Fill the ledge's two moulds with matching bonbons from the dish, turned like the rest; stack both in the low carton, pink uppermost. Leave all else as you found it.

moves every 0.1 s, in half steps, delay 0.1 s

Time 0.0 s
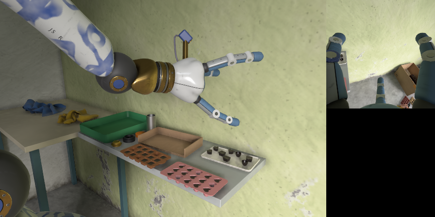C515 R537522377593515533530520407142t500418647i571541647m429541647e431463314

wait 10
B503501500
B511504500
B521508500
B531511500
B537514499
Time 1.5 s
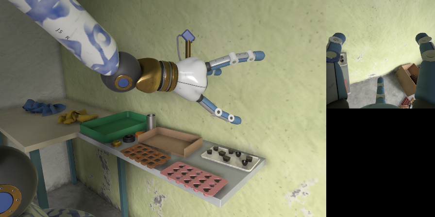C515 R541522383593515533530520407142t500418647i571541647m429541647e436463321

B541515499
B541515500
B539514500
B533512500
B525509500
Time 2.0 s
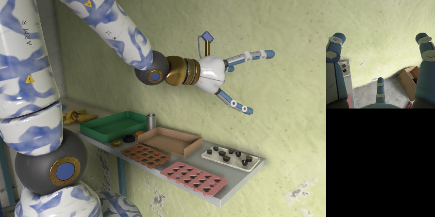C515 R553522400593515533530520406142t500418647i571541647m429541647e447463337

B515506500
hold
hold
hold
hold
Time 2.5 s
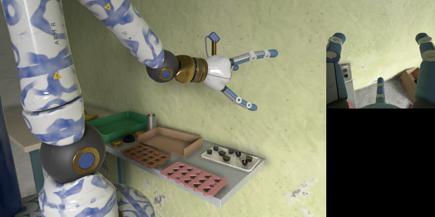C515 R557522406593515533530520406142t500418647i571541647m429541647e451463343

hold
hold
R501500504t500501500i499500500m501500500
R501498508499498503500t500507500i494497500m506497500
R499498515499494503500t500512500i490494500m510494500
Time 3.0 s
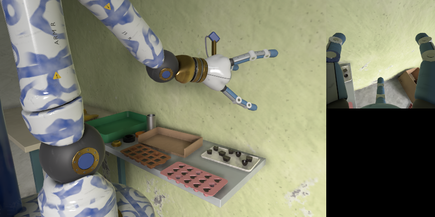C515 R558522407593516533530520407142t500419647i570541647m430541647e452463343

R498498524500492504500t500511500i490494500m510494500
R500500534498490507500t500509499i491495499m509495499
R498502541496488508500t500506500i491495500m509495500
R497504548495486510500t500505500i491494500m509494500
R495508555496482512500t500505500i490494500m510494500
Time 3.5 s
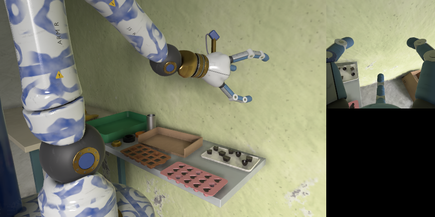C515 R557523417588523542538519409110t500435647i554531647m446531647e453462345

R493512560496480512500t500507500i490494500m510494500
R489514562494480513500t500508500i490494500m510494500
R486518559493480515500t500508500i490494499m510494499
R485522557493480515500t500508500i490494495m510494495
R484524555493482515500t500508500i490494491m510494491
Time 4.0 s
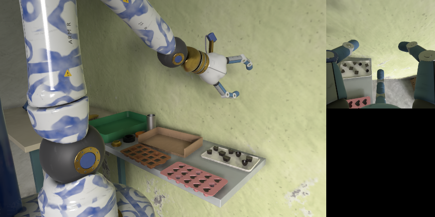C515 R553528434575536555551520416079t500446647i539522645m461522645e459462350

R483526551491484516500t500509500i489494487m511494487
R480530550490482514500t500510497i490494490m510494490
R479532546490482514500t500512492i495497494m505497494
R479534542491484516500t500512489i497498498m503498498
R479536540491486516500t500512489i497499500m503499500
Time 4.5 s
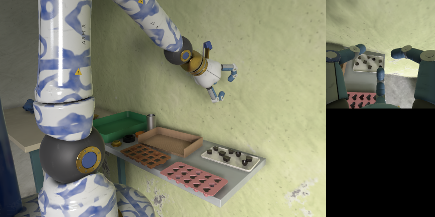C515 R549536446562550561560521422051t500461642i526515633m474515633e463462355

R478540538489486515500t500510495i499500500m501500500
R475544537489486515500t500505501i492496497m508496497
R478544532488486513500t500495503i499499500m501499500
R478546527488486513500t500499497
R478548526486488514500t500501496
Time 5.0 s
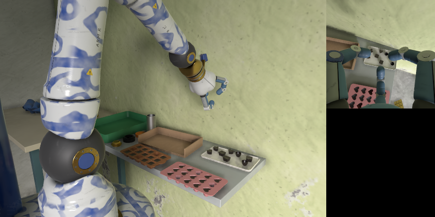C515 R542548455547564561566520428038t500468637i522513632m478513632e470464363

R479552523486490514500t500504497e531512527
R479554518485490512500t500503499e533512526
R485556512485492510500t500503499i498499499m502499499
R483558513485492510500t500501500i500501500m500501500
R485562512484492508500
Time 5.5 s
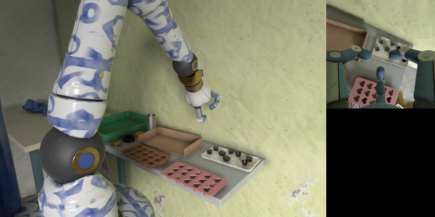C515 R537563460533577554570518431037t500473632i523513632m477513632e478467370

R490564508484494508500i501501500m499501500
R491564505485494506500
R493562503485496506500
R494560502486496503500
R499554503487496500500
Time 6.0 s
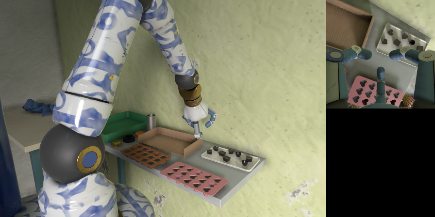C515 R534581462526586544573512433039t500472633i523514632m477514632e484473382

R500546500490498502500
R500536500492500501500
R502530499494500500500
R502520499496500500500
R502510499
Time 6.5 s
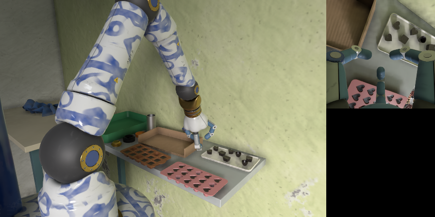C515 R534592462525590537574507433039t500472633i523514632m476514632e487479391

R500504500498500501500
hold
hold
hold
R510508509491500505500t500506499i496497500m504497500
R523520521480498514500
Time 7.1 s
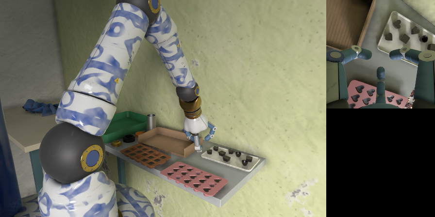C515 R534593462524590536574507433039t500472633i523514632m476514632e487479392

R541530536464498524500t500505500e555572554
R550532543456498529500t500498500i500499500m501500500e568606573
R544536537460500526500t500500499i498499499m502499499e558614570
R529538526473500519500t500500501i498499500m502499500
R515530511486500509500t500501500i498500500m501499500
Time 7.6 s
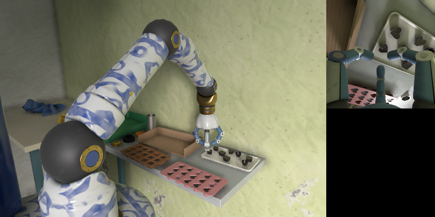C515 R543601470504600506574500433030t500476632i520511632m480512632e500500407

R506522504t500501499i498499499m502498499
R500512500t500504500i497498501m503498501
R500506500i496498501m504498501
R500502500t500504501i497498501
Rt500504500i496497500m504498500
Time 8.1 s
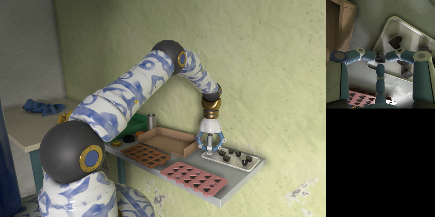C515 R545607471500600499574499433022t500480632i516509633m484509633e503509411

Rt500504500i495497500m505497500
Rt500504500
R500498500t500500499i498499498m502499498
R500490500t500501499i497499497m503498497
R500478500500498500500t500501498
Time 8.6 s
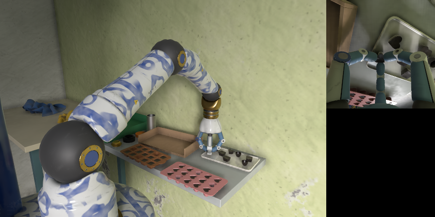C515 R545607471500600500574499433016t500484633i514508634m486508634e503509411

R496458495503490497500t500502499i497498498m503498498
R491446486507478495500
R482448475511456489500
R474462465515434482500
R469478456517422472500
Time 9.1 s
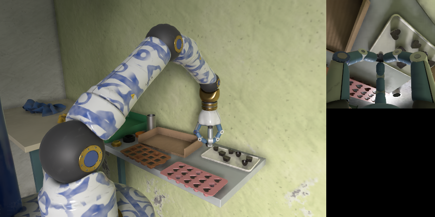C515 R543596468505600505585499448014t500483633i513507632m487507632e500497405

R467492452519418465500
R465498451514418463500
R463500452507418463500
R463502454497420465500
R466502455490420467500
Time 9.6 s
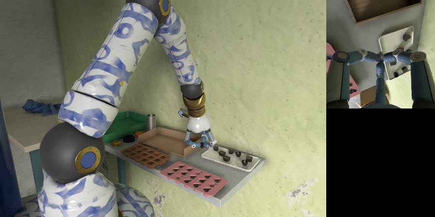C515 R535593456522593530594472519014t500483633i512507632m487507632e492479387

R467500457482422470500
R469500456477424472500
R469500456476424475500
R469500456476422475500
R469500456478422474500
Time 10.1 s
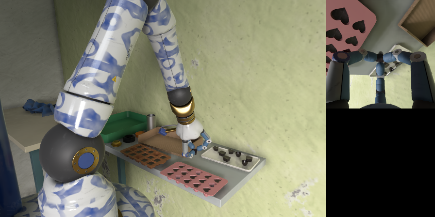C515 R526593444524591533544459580014t500483633i513507632m487507632e487473379

R467502457478422474500
R467502457478422474500
R467500457478422474500e491488465
R467500457478422476500e495490463
R469500456477422479500
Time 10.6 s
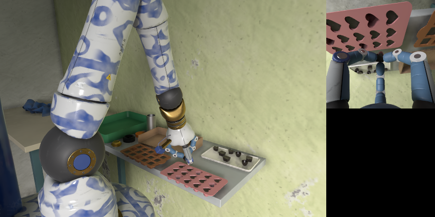C515 R516593431523592532460479589014t500483633i512507632m487507632e483468368

R470500460473424485500
R473502463469428490500
R479500472475446496500
R485500484485464499500
R493500492492482501500
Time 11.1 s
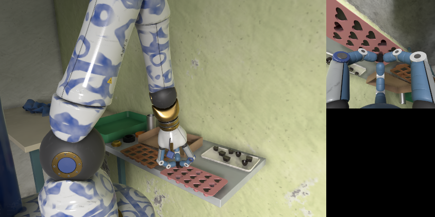C515 R509593421516596522414502551014t500483633i513507632m487507632e488468360

hold
hold
R501508504495498504500
R505516507488494507500
R507522512479492512500
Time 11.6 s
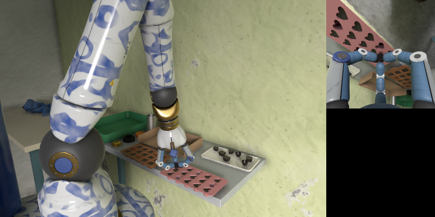C515 R508595421512598518411503545014t500483633i513507632m487507632e494470360

R507524512474490516500
R507526512478490515500
R505528509485492510500t500503498i498498499m503499498
R501526504491496505500
R500522500
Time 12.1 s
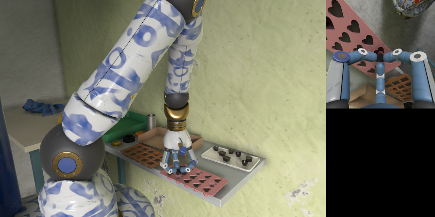C515 R510601423501600501407500538014t500483633i513507632m487507632e508480365

R500516500
R500512500t500502499m502499499
R500510500t500501500i499499500m501500500
Rt500499500i501500500m499500500
R500502500t500498500i501501500m499501500
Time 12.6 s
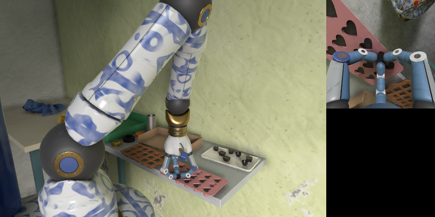C515 R510606423500600500407500537014t500484633i513507633m488508633e511483368

R500500500t500497500i502501500m498501500
Rt500495500i506504500m494503500
hold
hold
R500490500t500501500i501501500m499501500
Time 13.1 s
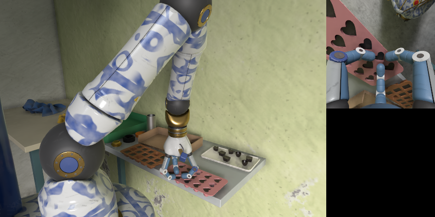C515 R510606423500600500407500538024t500479633i517510633m483510632e511483368

R503476503500502500500t500501500
R513460517505516496500
R525450531511534494500
R540456551519554493500
R555472567526568490500
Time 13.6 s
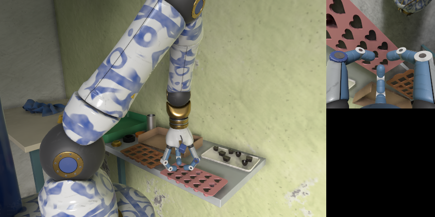C515 R512598427503600503413501549026t500479632i518511633m482511632e506479366

R561486577534576489500
R561496577540578492500
R561500577542576497500
R562500579540576504500
R564500579536574510500
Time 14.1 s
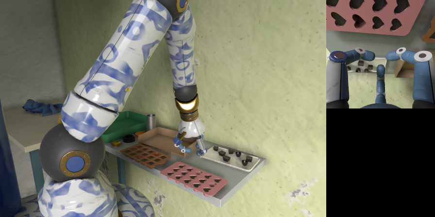C515 R530594450520594529470478593026t500479632i518511633m482511632e500479378

R564502579532572516500
R561504577527570520500
R556504571523566521500
R543504552516548515500e516534532
R527502533512530508500e511522519
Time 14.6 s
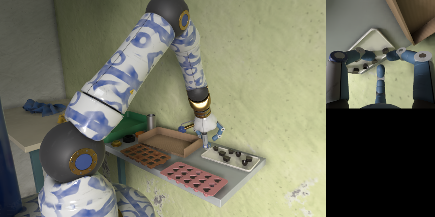C515 R546594470526590536536457583026t500479632i518511633m482511632e504489391

R512502515506516504500
R504500505
R500500500502500499500
hold
hold
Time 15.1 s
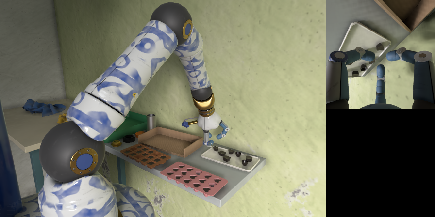C515 R549595474527589537545455577026t500479632i518511633m482511632e505490392

R507508506489500506500
R511516513478500517500
R518522519467502525500
R519524523458500531500
R515530522460500530500
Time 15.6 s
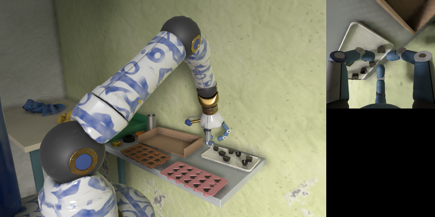C515 R551598476517596523550472582026t500479632i518511633m482511632e511499396

R510532515470500522500
R505528507483500513500
R503524501t500501500i499499500m501499500
R500516500t500505500i496497500m504497500
R500510500
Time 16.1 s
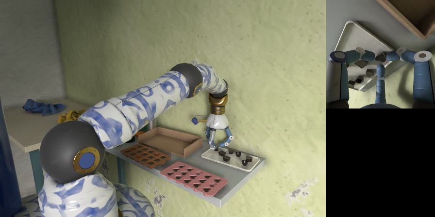C515 R553605478500600500552500585026t500479632i518511633m482511632e514525409

Rt500504500i496497500m504498500
Rt500504500i495498500m504498500
R500500500t500504500i499500500m502499500
Rt500499500i498500499
R500500500t500500498i497498497m503498497
R500492500i496498497
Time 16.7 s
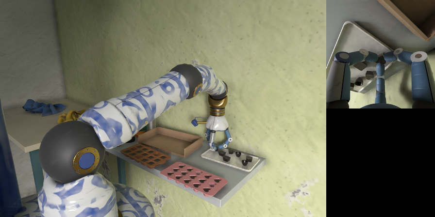C515 R553607478500600500552500585016t500485633i514508633m486508633e514525409

R500480500t500501499i497498498m503499498
R494462489501502497500
R487446477505506496500
R474448454511510494500t500502499
R461462431515516490500
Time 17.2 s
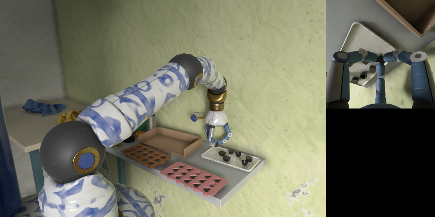C515 R551598475503600503555496584014t500484632i513507632m487508632e513509402

R452476413520520486500
R442490398526522484500
R436498387529522485500
R434502386527522488500
R437504389521522492500m501498499
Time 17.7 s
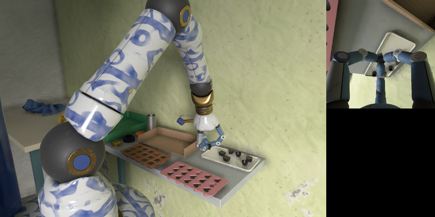C515 R539593452518596522566471569014t500484632i513507632m487508632e501481383

R439506395513522500500
R447506409507520502500
R463504437501514504500i499498500
R478502465
R493502486499502503500
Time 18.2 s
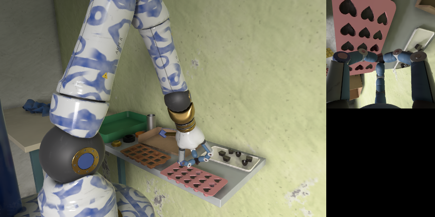C515 R525594426526592530577461551014t500484632i513507632m487507632e481468372

R497502497
hold
hold
R506508504489498506500
R510514509480496514500
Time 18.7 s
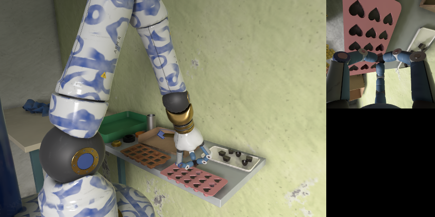C515 R524594425525592529577463552014t500484632i513507633m487507632e481468372

R516518515471494524500
R516520520464492530500e590548518
R513524518469492526500
R511526511477494519500
R504524505489496511500
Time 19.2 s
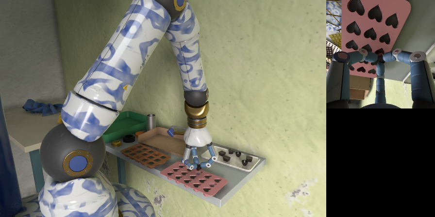C515 R527600429503600503578496562014t500484632i513506633m487507632e500478375

R501520502
R499516498
R499514498i499499499
R500510500t500501500i500500499m500499500
R500506500t500499500i501500500m499500500
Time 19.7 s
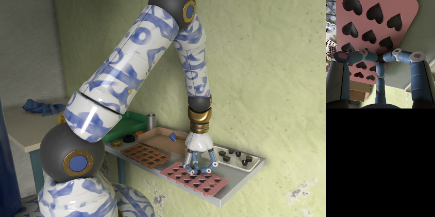C515 R527605429500600500578500563014t500484632i513506633m487507632e505482379

Rt500498500i501501500m499501500
Rt500497500i502501500m498502500
Rt500496500i505504500m496503500
hold
hold
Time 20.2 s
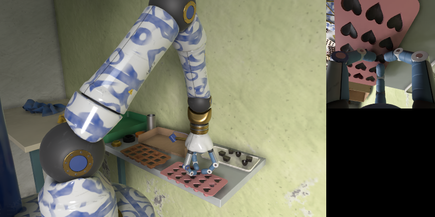C515 R527606429500600500578500563023t500480632i517509632m483509632e505483379

R500488500i501501500
R503476503
R518460519503496497500i499500500
R535450536507492491500
R556458558515486484500
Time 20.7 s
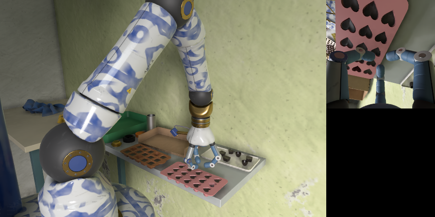C515 R530599432502600502576497565025t500479632i518510632m482510632e504481378

R571472576522482479500
R581488585524482474500
R584498586527482471500
R579504586525482469500
R574504579520484473500
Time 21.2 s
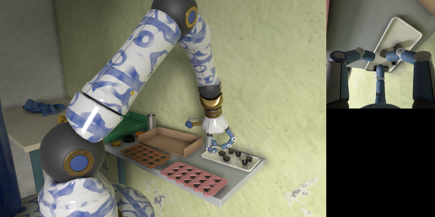C515 R550594454521595524561468572025t500479632i517510632m482510632e506485381

R557504560514488480500
R537502537510492486500e514520514
R516500520e508510505
Re501502502
R500500500
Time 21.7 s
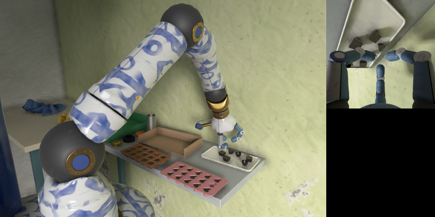C515 R561595466530589534551455573025t500479632i517510632m482510632e510491387

hold
R500500500498500501500
R504508505490500508500
R511516511480500516500
R519522516471500526500
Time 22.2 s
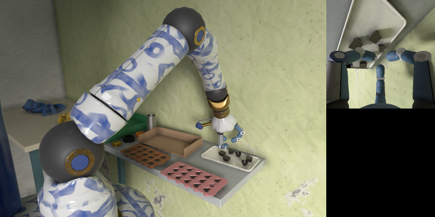C515 R562596467527592529552461576025t500479632i517510632m482510632e512493388

R520522520463498533500
R518526519466498534500
R513532517472500528500
R507530508482500515500
R501526502
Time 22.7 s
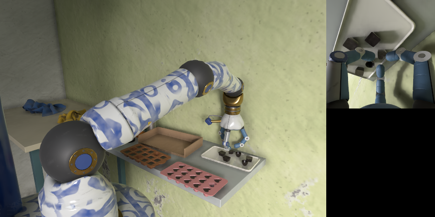C515 R566603471501600502557498582025t500479632i517510632m482510632e520522402

R500516500t500505500i496497500m504498500
R502508499
R501504502i496497500
R500502500t500504500i496498500m504498500
Ri498499500m500500501
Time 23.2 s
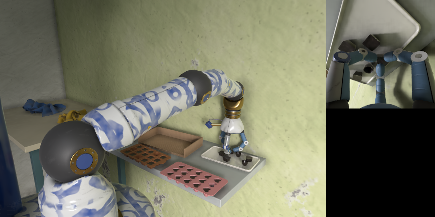C515 R566607471501600500557500582016t500484632i514507633m485508632e519529405

Rt500499500i498500499m501500499
Rt500500499i497498498m503498498
R500494500
R500484500
R497466493502506499500t500502499
R490448480503514497500
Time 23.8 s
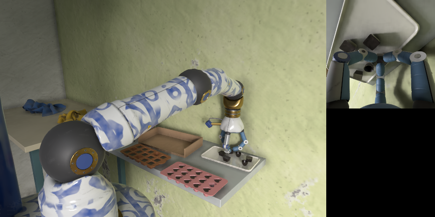C515 R566605471501600500557500582015t500484632i513507632m486507632e519528405

R479446461508524493500
R466460442515536490500
R458474428519546489500
R448486413526556488500
R441496398532564488500
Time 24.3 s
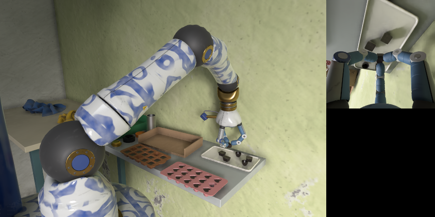C515 R558594457512599512580483558014t500484632i513507632m486508632e512491385

R436502392533566492500
R436504392531566497500
R437502393527564503500
R438502397521562509500
R441504398516562515500
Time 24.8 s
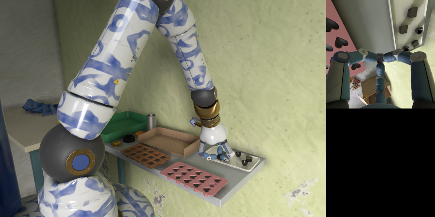C515 R544593431529592527595470501014t500484632i513507632m486508632e492473375

R446504407513558517500
R459504430507544514500
R476504458502526512500
R490502480498512507500
hold
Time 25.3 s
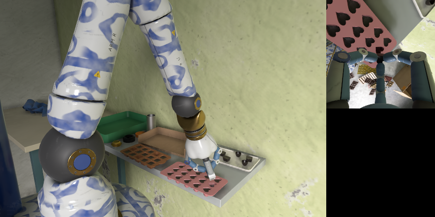C515 R532594409529592524588484455014t500484632i513507632m486508632e481467366

R498500501498500501500
hold
hold
R503506503493500509500
R509514507485498518500
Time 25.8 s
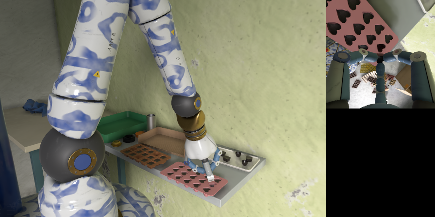C515 R532594408529593523587484454014t500484632i513507632m486508632e481467367

R518520513478498527500e559526514
R520522514472498534500
R518522513477498530500
R511524511484498521500
R506524504492498512500
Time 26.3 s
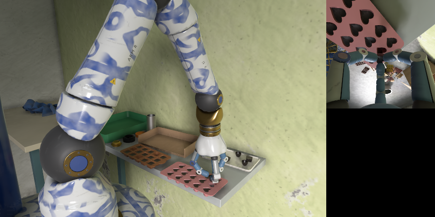C515 R535600411503600502590498457014t500484632i513507632m486508632e498476373

R502522499
R499518498
R500512500i499498499m501499499
R500510500t500501500i500499500m500499500
Rt500499500i501500500m499500500
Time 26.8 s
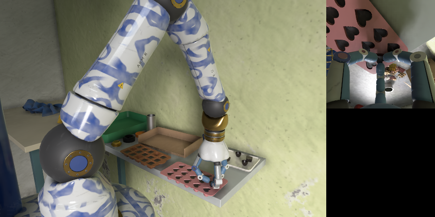C515 R536605411500600500591500458014t500484632i513507632m486508632e501478375

R498502501t500498500i501501500m499501500
Rt500497500i502502500m498502500
Rt500496500i505504500m496503500
hold
hold
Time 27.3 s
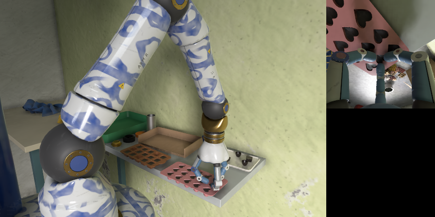C515 R535606411500600500591500458020t500481632i515508632m484509632e501479376

Rt500499500
hold
hold
R502490499t500497500i502501500m498501500
R505476502499498498500
R518460519502488495500
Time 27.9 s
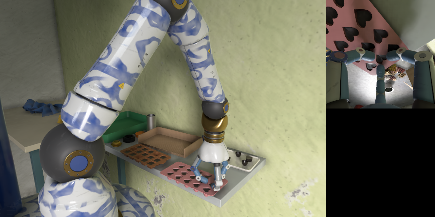C515 R536604411500600500591500458028t500478632i519511632m481511632e500478375

R536450540507474491500
R562458562511460483500
R581474581514448474500
R592488592515442467500
R592498592516442462500
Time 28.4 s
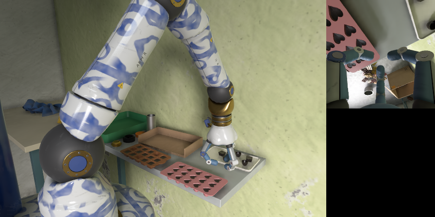C515 R549595425512599509598490485030t500477632i520512633m480511632e501478375

R589502590512444459500
R582504582507448463500
R562504562504462471500
R540502538502476482500
R520500518501488491500
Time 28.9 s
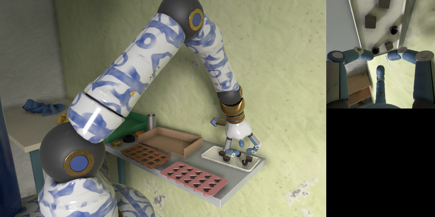C515 R571595448532590528587460529030t500477632i520512633m480511632e509488382

hold
hold
hold
R506508504492500507500e523520498
R512516510482500520500e543546505
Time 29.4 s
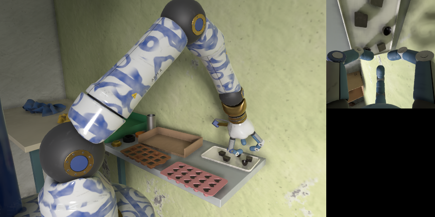C515 R574595450534589530584457533030t500477632i520512633m480511632e511489383

R521522516471500532500e556578524
R523524521466500540500
R522528518469500537500
R515532511476500528500
R507530506487500516500
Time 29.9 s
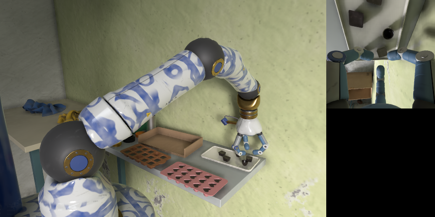C515 R578602454505600504591494541030t500477632i520512633m480511632e525519394

R501524502t500503500i499499500m501500500
R499514498t500506500i496498500m504498500
R502508499
Rt500504500i496498500m504498500
R500502500t500498500i499500500m504498500
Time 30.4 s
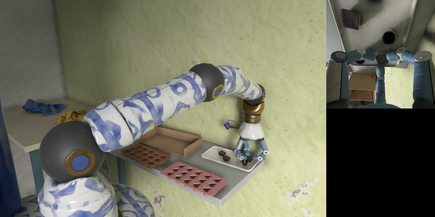C515 R579607454500600500591500541023t500482632i517510633m483510632e525524396

Rt500499500m500499500
Rt500500499i497498498m502498498
hold
R498500501
R500492500
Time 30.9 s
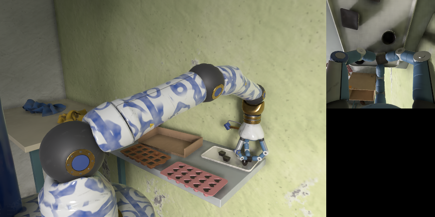C515 R579607454501600500591500541022t500481632i517510632m484509632e525524396

R500480500m502500499
R487460500501502497500
R470444500505504496500
R441442501511506489500
R408450500516510485500
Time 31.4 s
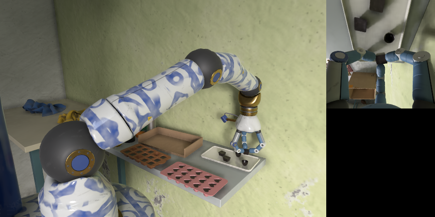C515 R572596455505600504592494538022t500480632i516510632m485509632e521508392

R382466499523512483500
R369486498529512481500
R366498497530512484500
R364502497531512491500t500502499m501498500
R367502499525510499500
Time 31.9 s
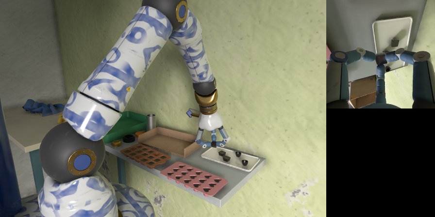C515 R538591455523593528593471522022t500480632i516510632m485509632e496479383

R367502499519510506500
R368502500513510512500
R368502500508510516500
R370504502504510518500
R370508502503510520500
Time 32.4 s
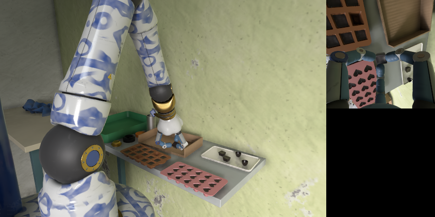C515 R506592454518591538597477510022t500480632i516510632m484509632e479472383

R373510503503508520500
R379510503503508518500
R403510502501506515500
R436506500502504510500
R468504499500502506500i499498500
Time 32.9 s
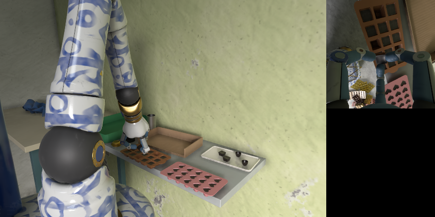C515 R474594455507592540600492501022t500480632i516510632m484509632e464470384

R487502500
hold
hold
R502506506490498502500
R504512511475496503500e536516527
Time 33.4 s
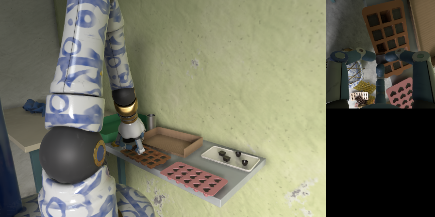C515 R472594455505592538600494502021t500480632i516510633m484509632e464470384

R506518521461496504500e545532547
R507520525453494507500e544546565
R504522522460494507500e533548565
R504524516470496505500
R503524507484498502500
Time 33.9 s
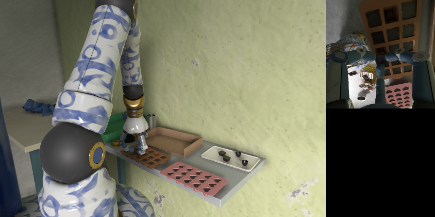C515 R473600459500600504600499508021t500480632i516509633m484509632e474479398

R501522502
R499516498
R500512500t500501499i500499499m501499499
R500510500t500501500m500499500
R500506500t500499500i501500500m499500500
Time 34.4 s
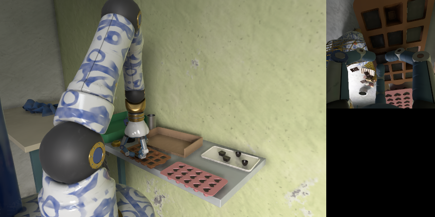C515 R474605460500600500600500508022t500480632i516509633m484509632e475484404

Rt500498500i501501500m499501500
Rt500497500i502502500m498502500
Rt500495500i505503500m495503500
Rm495503500
Rt500498500
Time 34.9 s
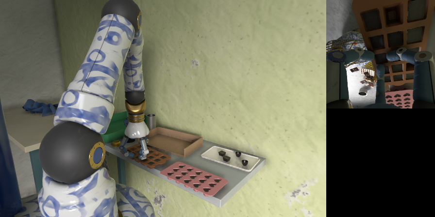C515 R474606460500600500600500508029t500476632i519511632m481511632e475484404

R500498500i501500500m499501500
R502490499t500501500
R506476498502500499500
R526458496506502498500
R553446493512504498500
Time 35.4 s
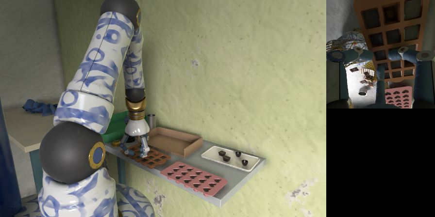C515 R475602460500600501600499508032t500476632i521512633m479512632e475483402

R587450487519504495500
R611462484526506490500
R623480481529508485500
R623494481530506482500
R626500483526506479500
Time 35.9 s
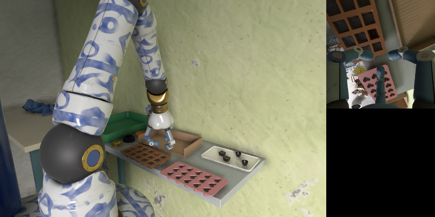C515 R505592457511596525599489501032t500476632i521512633m479512632e482474386

R626502483520508480500
R624504483513510482500
R627506485505510485500
R623508486500508489500
R615510487499508492500
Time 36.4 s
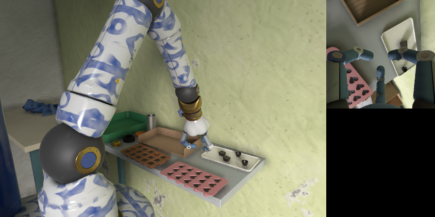C515 R537593453525591534597476492032t500476632i521512633m479512632e489476385

R586508489500506494500
R553504493
R525502497
R506502500499502498500
hold
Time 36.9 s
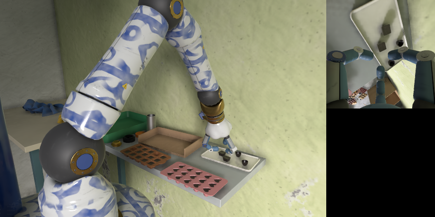C515 R554595451529590532596473489032t500476632i521512633m479512632e499482385

R498498501
hold
hold
R504508505492500507500
R511518511481500518500e543534507
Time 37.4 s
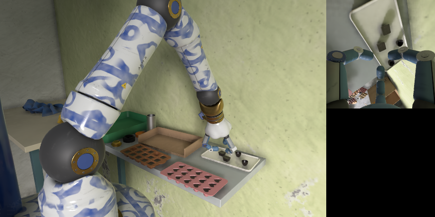C515 R553595451530590531595473488032t500476632i521512633m479512632e498482386

R520524518469500531500e562562522
R523526521461500538500e566588544
R516530520466500534500e554592548
R511532513477500524500
R506526504487500511500
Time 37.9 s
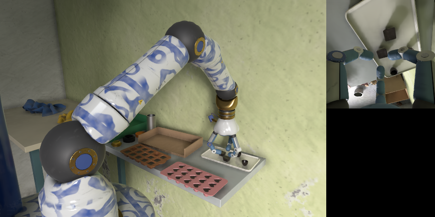C515 R557603456501600502600499493032t500476632i521512633m479512632e514503396

R503522501t500502500i497499500m502499500
R500514500t500505500i496498500m504498500
R500508500i496498500
Ri496498500m504498500
Rt500503500i496498500m504498500
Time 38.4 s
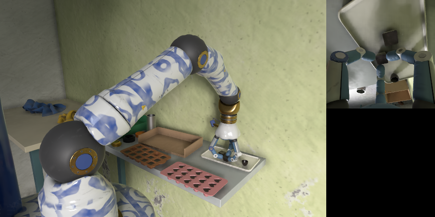C515 R558607456500600499600500493024t500480632i518510633m483510632e515507398

Rt500498500i501500500m504497500
Rt500499500i499499499m500499500
R500498500t500501499i497498498m502499498
R500490500m502499498
R496478500
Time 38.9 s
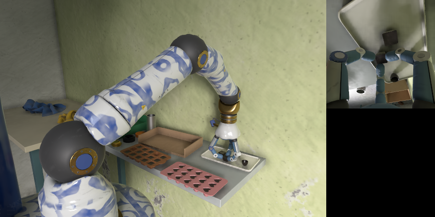C515 R558606456500600499600500493022t500480632i516509632m485509632e515507398

R483458500503498497500i497498499
R463442503507498495500
R425442505514498491500
R390454507518496487500t500502499
R368472507526494484500
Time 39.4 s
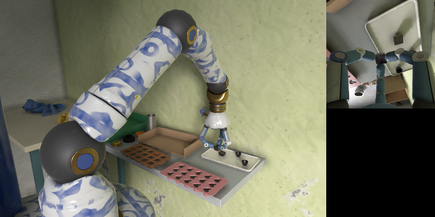C515 R546594457506600507600494495021t500480632i516509633m485509632e507493393

R362490507530494484500
R359502506530494489500
R357508507528492494500
R362510507521492499500
R372510507514492503500
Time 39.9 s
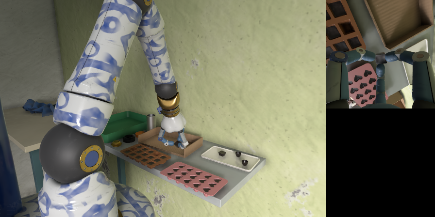C515 R504593459516592536599484498021t500480632i516509633m485509632e478473387

R406510505507494506500
R439506504502496506500
R473504502
R492502501
R500500500
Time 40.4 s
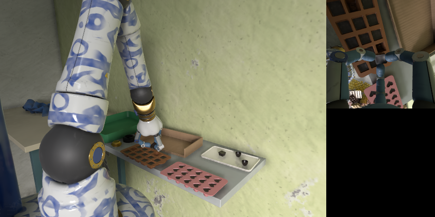C515 R489594460512591539599487501021t500480632i516509633m485509632e471472388

hold
R502500499498500501500
R502506506489498504500
R505512513477496507500
R510518522463494510500i499497499m501498500e552538540
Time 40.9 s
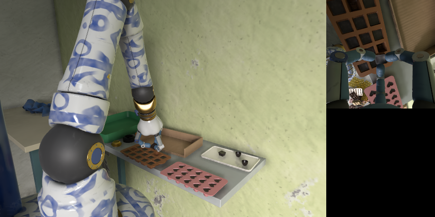C515 R490595461510594534599489502021t500480632i516509633m485509632e473473389

R510520526453492511500e556554558
R508522522457492512500
R505524513469494509500
R504524505484498504500
R501522502
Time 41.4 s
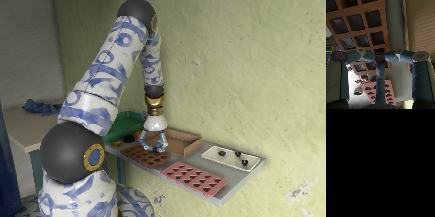C515 R492602465500600500599500511021t500480633i516509633m485508633e485487404

R500518500
R499512498i499498499m501499499
R499508498t500501500i500499500m500499500
R500506500t500499500i501500500m499500500
Rt500498500i501501500m499501500
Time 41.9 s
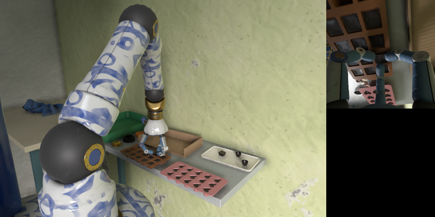C515 R491605465500600500599500510021t500480633i516509633m485508633e485488405

R500500500t500497500i502502500m498502500
Rt500497500i503502500m497502500
Rt500496500i505503500m495503500
Rt500498500
Rm497502500
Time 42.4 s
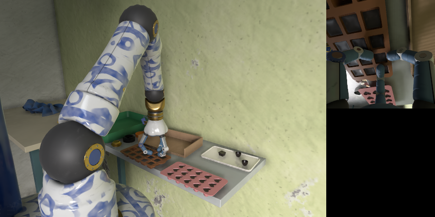C515 R492606465501600500599499510030t500475633i520511633m481511633e485489405

R500498500t500501500i500501500
R500490500
R504476500502498499500i499500500
R525458497506494498500
R549446494511492496500
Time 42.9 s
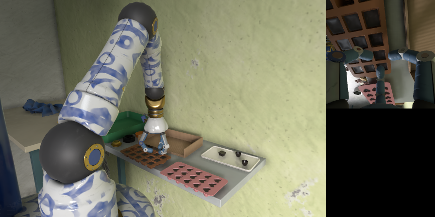C515 R494600465501600502599498512032t500476633i521513633m479512633e485486402

R581450493518488491500
R603462491524482485500
R614480489528480479500
R618494490529480474500
R617504493524482472500
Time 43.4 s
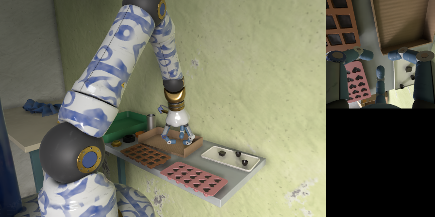C515 R518592464512597523595482524032t500476633i521512633m479512633e490480391

R617508493517484472500
R614510491508484476500
R606510492500484478500
R581508495498488484500
R551504498498494490500
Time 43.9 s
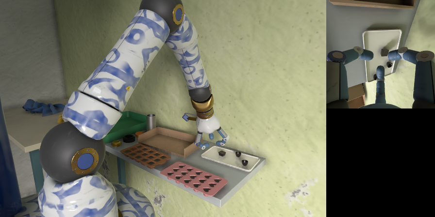C515 R550594463528590535584460537032t500476633i521512633m479512633e501485388

R523502500499498496500
hold
hold
hold
hold
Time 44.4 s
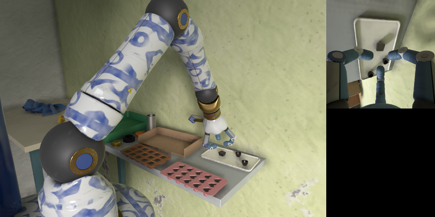C515 R553595463529589534583459538032t500476633i521512633m479512633e502486389

R506508504490500508500
R511516511478500517500
R518524521467500527500
R520526525458502537500e563610549
R516530520463502533500
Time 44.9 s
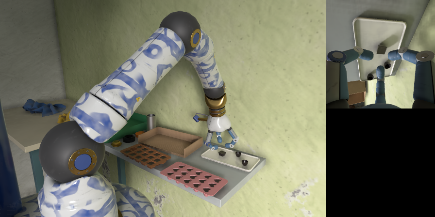C515 R555599466511599512588485544032t500476633i521512633m479512633e513501395

R511532513474500522500
R505528507487500511500
R503522501t500503500i497498500m503499500
R501514497t500505500i496497500m505498500
R500506500i496497500
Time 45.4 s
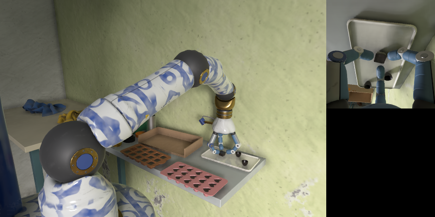C515 R557606467500600500589500545030t500477633i520512633m480512633e517516402

R500502500t500504500i495497500m504497500
R500500500t500503500i495497500m504497500
Rt500499499i498499499m502499499
Rt500500498i497498497m503498497
R500500500m503499497
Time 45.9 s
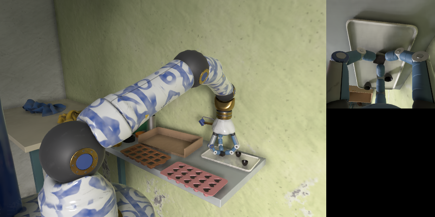C515 R557607468500600500589500545022t500480633i516509634m484509633e517516402

R500490500i498499498m502499499
R498478501i499499499
R485456501501500497500
R467442502507500495500m501500499
R431442504514498491500
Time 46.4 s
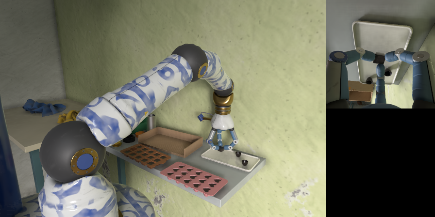C515 R554600468502600501589498545022t500480632i516509632m484509632e515512402

R400454506520496486500
R378472505528496483500
R371488504531496486500
R369498504533496490500
R370502506529496493500
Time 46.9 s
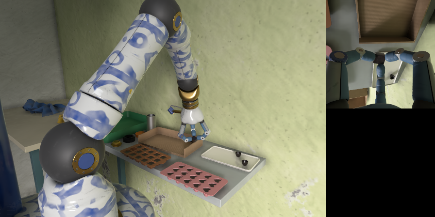C515 R525591470515596525586475544022t500480632i516509632m484509632e499486392

R370502506521494499500
R371502508515494505500
R371504510510494509500
R375508508504494511500i499498499m500499499
R377510508500494511500
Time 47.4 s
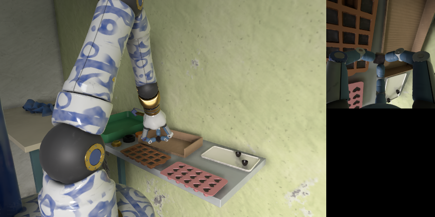C515 R490592472511590542585470544022t500480632i516509632m484509632e477476391

R386510509500494511500
R413508507501496508500
R446506503500498506500
R475502501
R494500500m501499500
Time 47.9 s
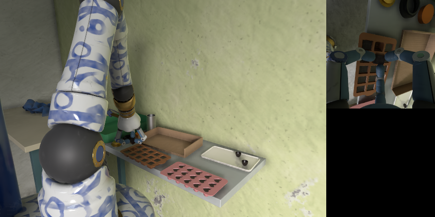C515 R466594473503591542585476546022t500480632i516508632m484509631e466475395

hold
Rt500502499
R501502502498500501500
R502506506489500500500e526512514
R503512514477500500500i498498499
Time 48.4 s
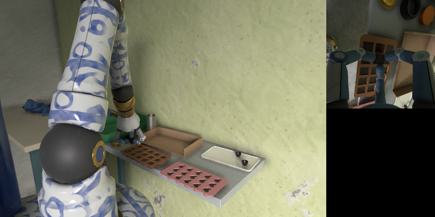C515 R466595474503592539585477547022t500480632i516508632m483508632e469476396

R505516524460500502500m502499499
R502520527448500504500
R502524523453500507500
R501526515467500504500
R500522506
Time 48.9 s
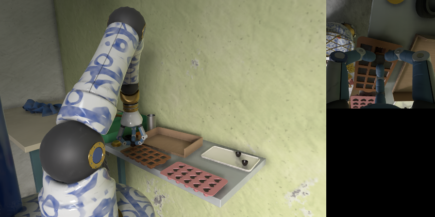C515 R467600478500600504586498552022t500480632i517508632m483508632e477489409

R500520500496500500500t500501500
R501516497
R500514500i498499499m502500500
R500510500i499500500m501500500
R500504500t500499500i501500500m499500500
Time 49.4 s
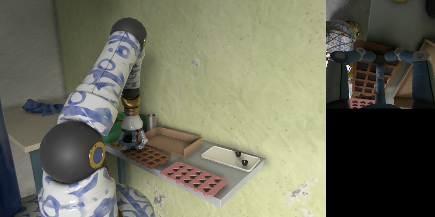C515 R467605479500600500585500552022t500480632i517508632m483508632e478495414

R500502500t500498500i501501500m498501500
Rt500497500i502501500
Rt500496500i504503500m496503500
Ri504503500
hold
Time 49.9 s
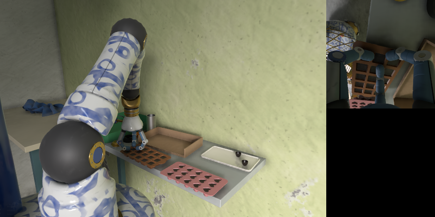C515 R467606479500600500585500552028t500477632i519510632m481510632e478495414

R500498500i502502500m498502500
R500488500t500494500i505504500m495504500
R503476497502500499500
R510458486508496499500
R520442473516490498500m498501500
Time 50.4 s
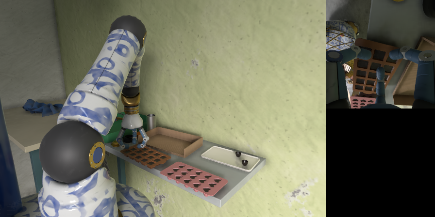C515 R467602478501600501585499552041t500471632i525514632m475514632e477494413

R531442458528482494500
R542454446537476490500
R544472441538476488500
R541490444533478485500
R531500458523484487500
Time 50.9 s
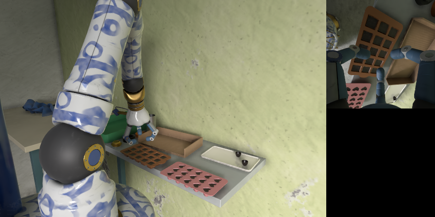C515 R479590465506594534572472564044t500470632i526515632m474515632e476473388

R517500472514490491500
R508500486
hold
R501500502500500500500
hold
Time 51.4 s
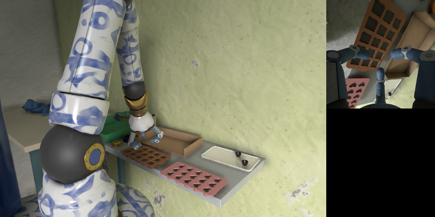C515 R481590462508591540567465565044t500470632i526515632m474515632e473471384

hold
Rt500500501i501501501m499500501
Rt500490506i509506506m491505506
Rt500464510i532519511m468519511
Rt500441503i555532503m445532503
Rt500434489i558533491m442534491
Rt500454485
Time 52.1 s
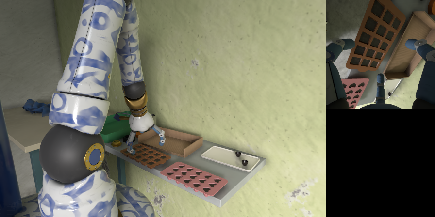C515 R481590462508591540567465565133t500425642i565538644m435537644e473471384

Rt500477488i521512487m479512487
hold
hold
R502508506490500502500t500503502i497498502m503498502
R504518516477500502500t500509508i495497504m505497504
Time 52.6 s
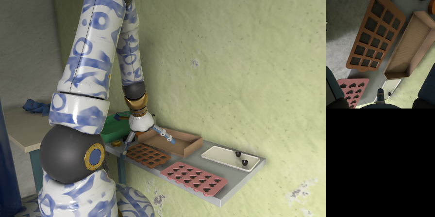C515 R481591462508592539567466566142t500391627i594555629m406554629e473471384

R509528529463500505500t500510509
R506530534454500509500t500505504i495497503m505497503
R504534528460502507500t500504503
R505536519472502504500i496498502m504498502
R501532508486500503500i499499501m501499501
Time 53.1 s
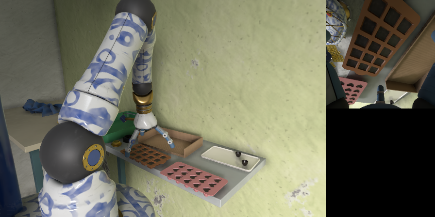C515 R482600468503600504569495572142t500402636i586550635m414550635e485486403

R501530502t500505503i495497504m506497504
R500524500t500504503i496498504m504498504
R500518500t500509506i492495507m508495507
R500512500t500510507i490494508m509495507
R500506500t500504503i495497504m505497504
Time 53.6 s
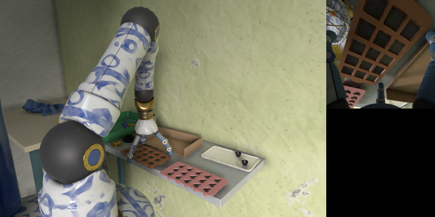C515 R483606469503600502569497572142t500409641i581547640m419547640e486490406

Rt500502501i494497503m505497503
Rt500502501i494497504m504498503
Ri495497503
Rt500503502i496497503m499500500
Rt500503502i494496502m499500499
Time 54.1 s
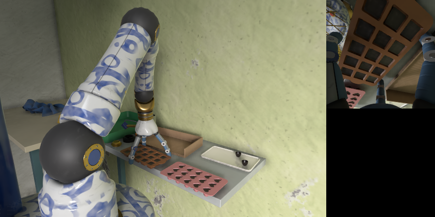C515 R483606469503600503569496572142t500414644i574543645m426543645e486490406

Rt500503502
Rt500504501i495497501
Rt500504501i502501500
Rt500504500
hold
Rt500501501i492495503m505497503
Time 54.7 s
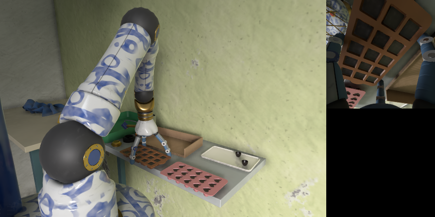C515 R482606469503600503569496572142t500420646i572542646m424544644e486490406

Rt500505503i485491505m511494505
Rt500510504i480488505m516491506
Rt500511503i486490503m512492504
Rt500515503i491490501m510491504
Ri496490501m505491503
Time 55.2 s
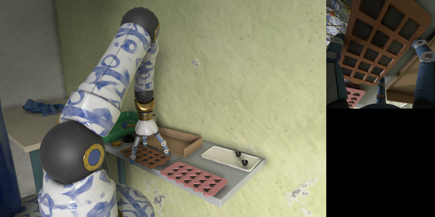C515 R483606469503600503569496572135t500421647i559539649m434541647e486490406

Rt500513503i497489501m504490503
Ri497488501
Rm503488502
R500494500500500500500
R500484500i498488501m502488502
R500468500
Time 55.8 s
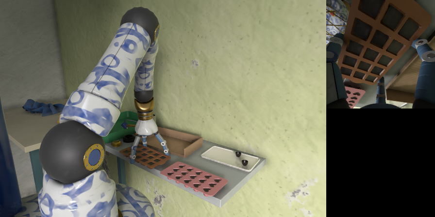C515 R483605469503600502569496573136t500419646i560537648m434539648e486490406

R500456500t500515504i499488501m501490501
R503450503
R507452508500498500500
R516460520
R527472533500496500500
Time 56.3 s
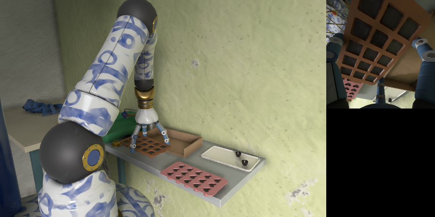C515 R484594470503600503568496573136t500419646i561536648m433539647e485485402

R538486545498494501500
R545494558500492500500
R551498566500492500500t499517505i499488501
R553500568500492500500
R555502567502492499500
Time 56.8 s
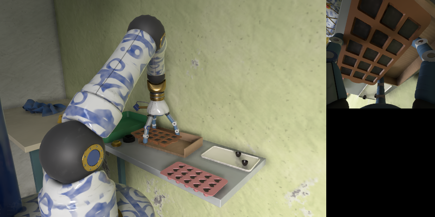C515 R497591487502600502563497578137t500419646i561536648m433539647e491498411

R552502564502492499500
R544502556501494497500
R536502544501496497500
R524500529502496499500
R515500516
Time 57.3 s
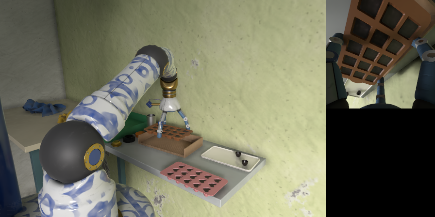C515 R507592501502600502558497581137t500419646i561536648m433539647e492515420

R505498507
R501498502
hold
hold
R501512502
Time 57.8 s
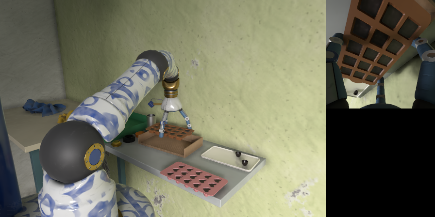C515 R508592502502600503558496581137t500419646i561536648m433539647e492516421

R501528504
R501532502
R502530499
R502526499
R500524500
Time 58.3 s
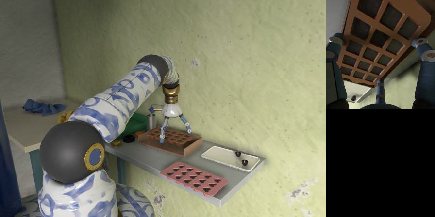C515 R509600502502600503558496581137t500419646i561536648m434539647e492520422

R499522498
R499518498
R500512500e506510500
R500508500t499513504i499492501m502495502
Rt500504501i500497500m500498500
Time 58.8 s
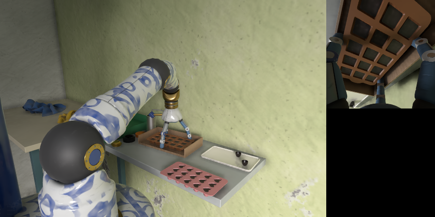C515 R509605502503600503558496581137t500418646i561536648m433539647e493522423

Rt500499500i501500500m499500500
Rt500499500i501500500
Rt500499500i502501500m498500500
Rt500498500i502501501m497501500
Rt500497499i504501501m496502499
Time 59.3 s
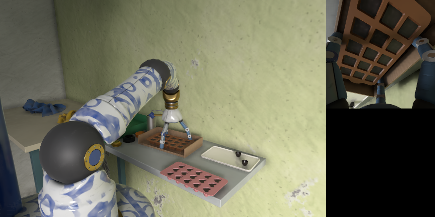C515 R508605502503600503558496581141t500416646i563538648m433540647e493522423

Rt500497499m495502499
Rt500496498m495503498
hold
Ri499500500m495503497
Rt500495498m495504497
hold
Rt500495498m495505497
Rm495506496
Rt500494497
R500490500m494507496
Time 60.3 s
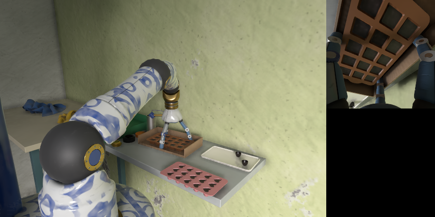C515 R508605502502600503558496581142t500415646i565539649m430539647e493522423

R499476498
R499456498t500494497m495506497
R502438493502500499500m497505498
R503436469506500498500t500499499i501501499m501501500
R507444440511502496500t500503501i507503497m501499500
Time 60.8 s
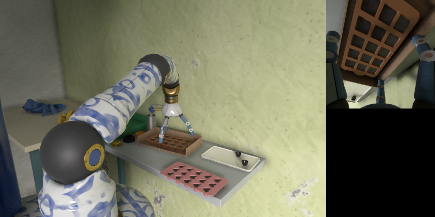C515 R508596502503600504558495581142t500409643i565538649m425545644e493517421

R511462410519504493500t500499498i513506493m496500497
R515480392524504491500t500492494i517509490m490504493
R516492377526502488500t500491493i514508490
R515500368526502488500m493503495
R514502367523504487500
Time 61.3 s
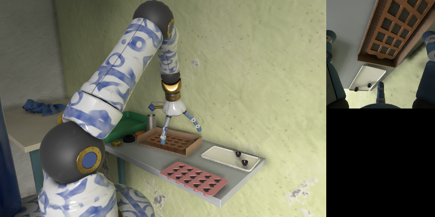C515 R513587474512596525559472576142t500403637i582547639m418548638e492480389

R514504367515506488500
R514506371505504492500
R516508372498504494500
R516510377492506496500
R514512384490506497500
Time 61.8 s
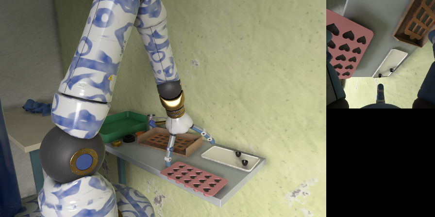C515 R518588442522591535559459570142t500402636i584549636m415549637e482469373

R511510408492504496500
R508508441493502498500
R504504471
hold
R499500498
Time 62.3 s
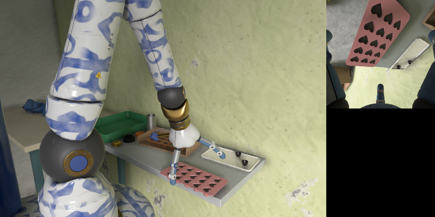C515 R520590421525592529560461570142t500402636i584549636m415549637e478466364

hold
hold
R506508504493502505500
R511518511487502511500
R518526519477500519500e575528517
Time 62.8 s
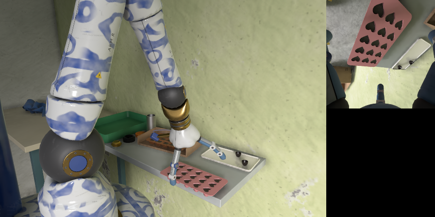C515 R521591421523594526561466571142t500402636i584549636m415549637e483467366

R521530522469500526500
R518534521471500526500
R513538517480500520500
R505534509489500511500
R503528503t500502502i500500501m502499502
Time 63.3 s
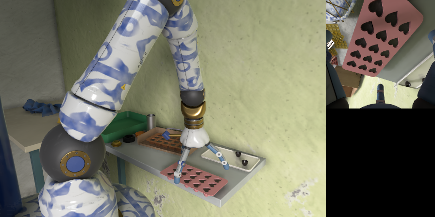C515 R525601426503600503565496576142t500402636i584549636m415549637e502479374

R500524500t500507506i495497505m507496506
R500520500500500500500t500512508i490494508m511494508
R500512500t500513508i488493508m512493508
R500506500t500506503i494497504m506497504
Ri495497503m505498503
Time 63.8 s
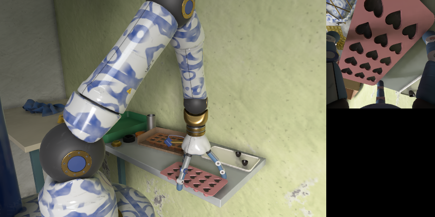C515 R525606426502600502565497576142t500413644i577544643m424544643e504481376

Rt500501500m499500500
Ri496497503
Rt500503502i496497502
Rt500504501i496497501
Rt500504501i495497501
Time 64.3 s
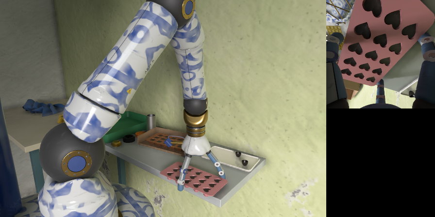C515 R525606426502600502565497576142t500417646i572542646m425543645e504481376

Rt500504501i501500500
hold
Rt500502502i492495503m509495504
R500500500t500507503i484491504m515491506
Rt500512504i479488504m520489507
Rt500513504i486490503m514490505
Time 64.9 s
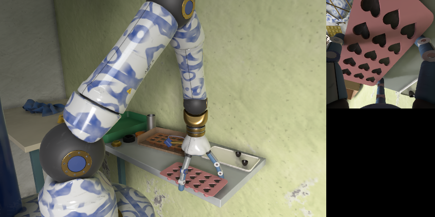C515 R525606426503600502565497576137t500420647i562539648m434541648e504481376

Rt500515504i493490502m509490503
Rt500513504i497489502m503489502
Rt500513503i498488501
Ri498487501m501488501
hold
Ri498488501m500488501
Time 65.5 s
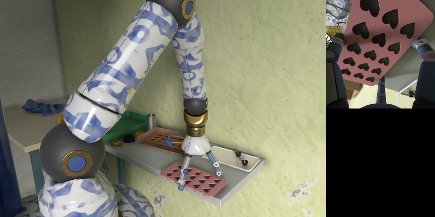C515 R525606426502600502565497576135t500419646i560537648m436539649e504481377

R500496500
R499488498i499488501
R500472500
R500458500
R500450504t500516505i499488501
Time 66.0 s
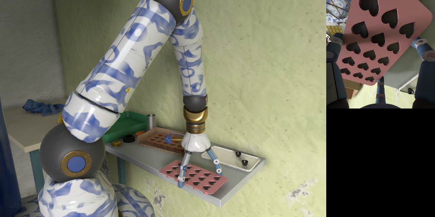C515 R525601426503600502565497576135t500418646i560536648m436538648e502478374

R498450511
R495460526500498500500
R491470540
R488482560500498500500
R484492577t500518505
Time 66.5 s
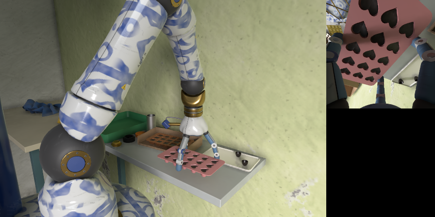C515 R523591433503600503565496576135t500417646i561535648m436537649e498476373

R482498588500498500500
R479500593500496500500e516536554
R479500593
R481500592502498499500
R479500593502496499500
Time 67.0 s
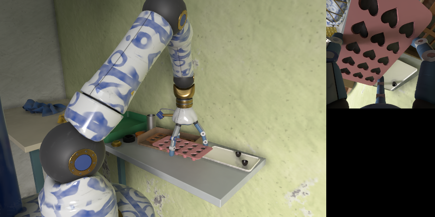C515 R517591460503600502562497578135t500417646i561535648m436537649e501486391

R480500595
R480500595502496499500
R479498593502496499500
R481500591
R482502588502496499500
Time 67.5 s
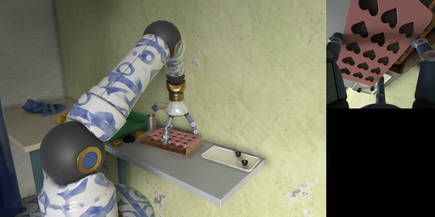C515 R512591486503600502560497580135t500417646i561535648m436537649e498501409

R483502579
R488502564502498499500
R493500543
R495500527
R497498514
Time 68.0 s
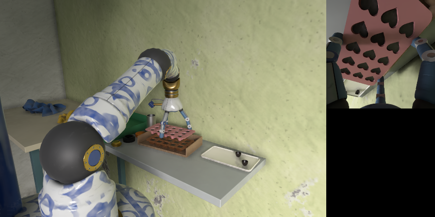C515 R508592501503600502559497581135t500417646i561535648m436537649e493516421

hold
hold
hold
hold
R500514500
R501530502
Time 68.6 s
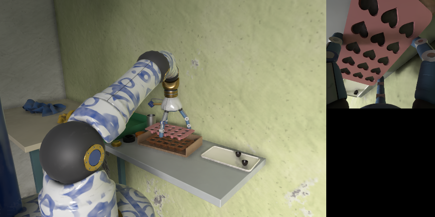C515 R508593502503600503559496581135t500417646i561535648m436537649e492517421

R501534502
R500528500
R499518498
R500514500t500514504i499492501m502495501
R502508499t500504502i500497501m500498501
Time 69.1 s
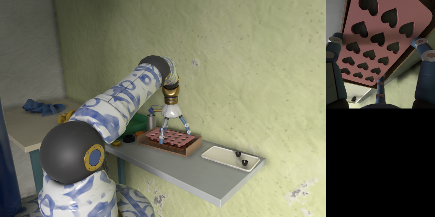C515 R508600502503600503558496581135t500417646i561535648m436537649e493519422

Rt500499500i501500500m499500500
Rt500499500i501500500m498500500
Rt500499500i501501500m498500500
Rt500499500i502501500m497501499
Rt500498499i503501500m496501498
Rt500498499i503501500
Ri502500500m497500499
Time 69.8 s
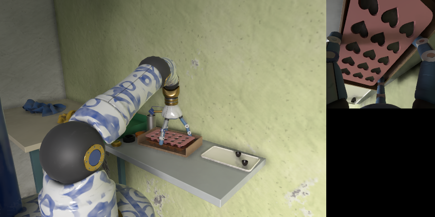C515 R508600502503600503558496581142t500413645i565538648m432540647e493520422

Rt500501500m499500500
Rt500501501
hold
hold
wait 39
R500486500
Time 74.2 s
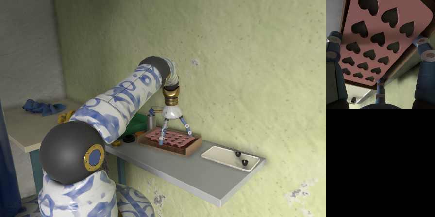C515 R508600502503600503559496581142t500413645i565538648m431540647e493520422

R499470498
R496446495502498499500m501499501
R490426491506498498500t500501500i504503499m499500500
R476412475514500497500t500502500i505503498m498501499e505402445
R464410460522500496500i506503498m497502498e503376418
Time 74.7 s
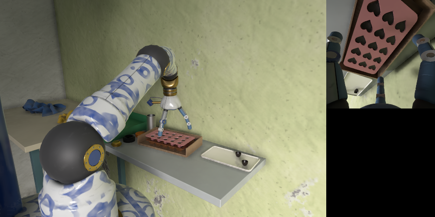C515 R507587500504600506558493581142t500414645i567539648m431540648e492512419

R454418447529500493500t500496497i509505495m492505495e487368398
R448436441535500491500t500493495i510505494m491505494
R445462439534500494500
R451486444527500498500
R463498458519498499500i502501499
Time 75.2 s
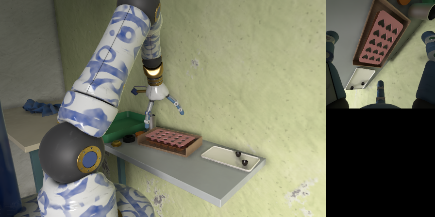C515 R493570485510592538557464574142t500408641i579545641m421545641e485477389

R477502472511498500500
R489502487504500500500
hold
hold
hold
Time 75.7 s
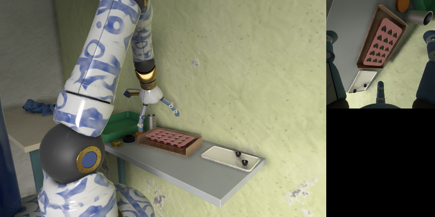C515 R490571482510590543556459572142t500408640i580546641m421546641e482473385

hold
hold
hold
hold
hold
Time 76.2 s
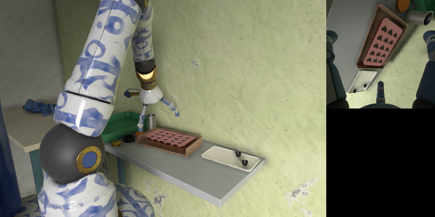C515 R490571482510590543556459572142t500408640i580546641m421546641e482473385

hold
hold
hold
hold
hold
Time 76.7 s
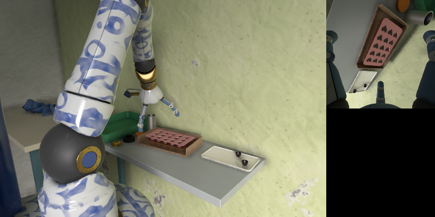C515 R490571482510590543556460572142t500408640i580546641m421546641e482473385

done
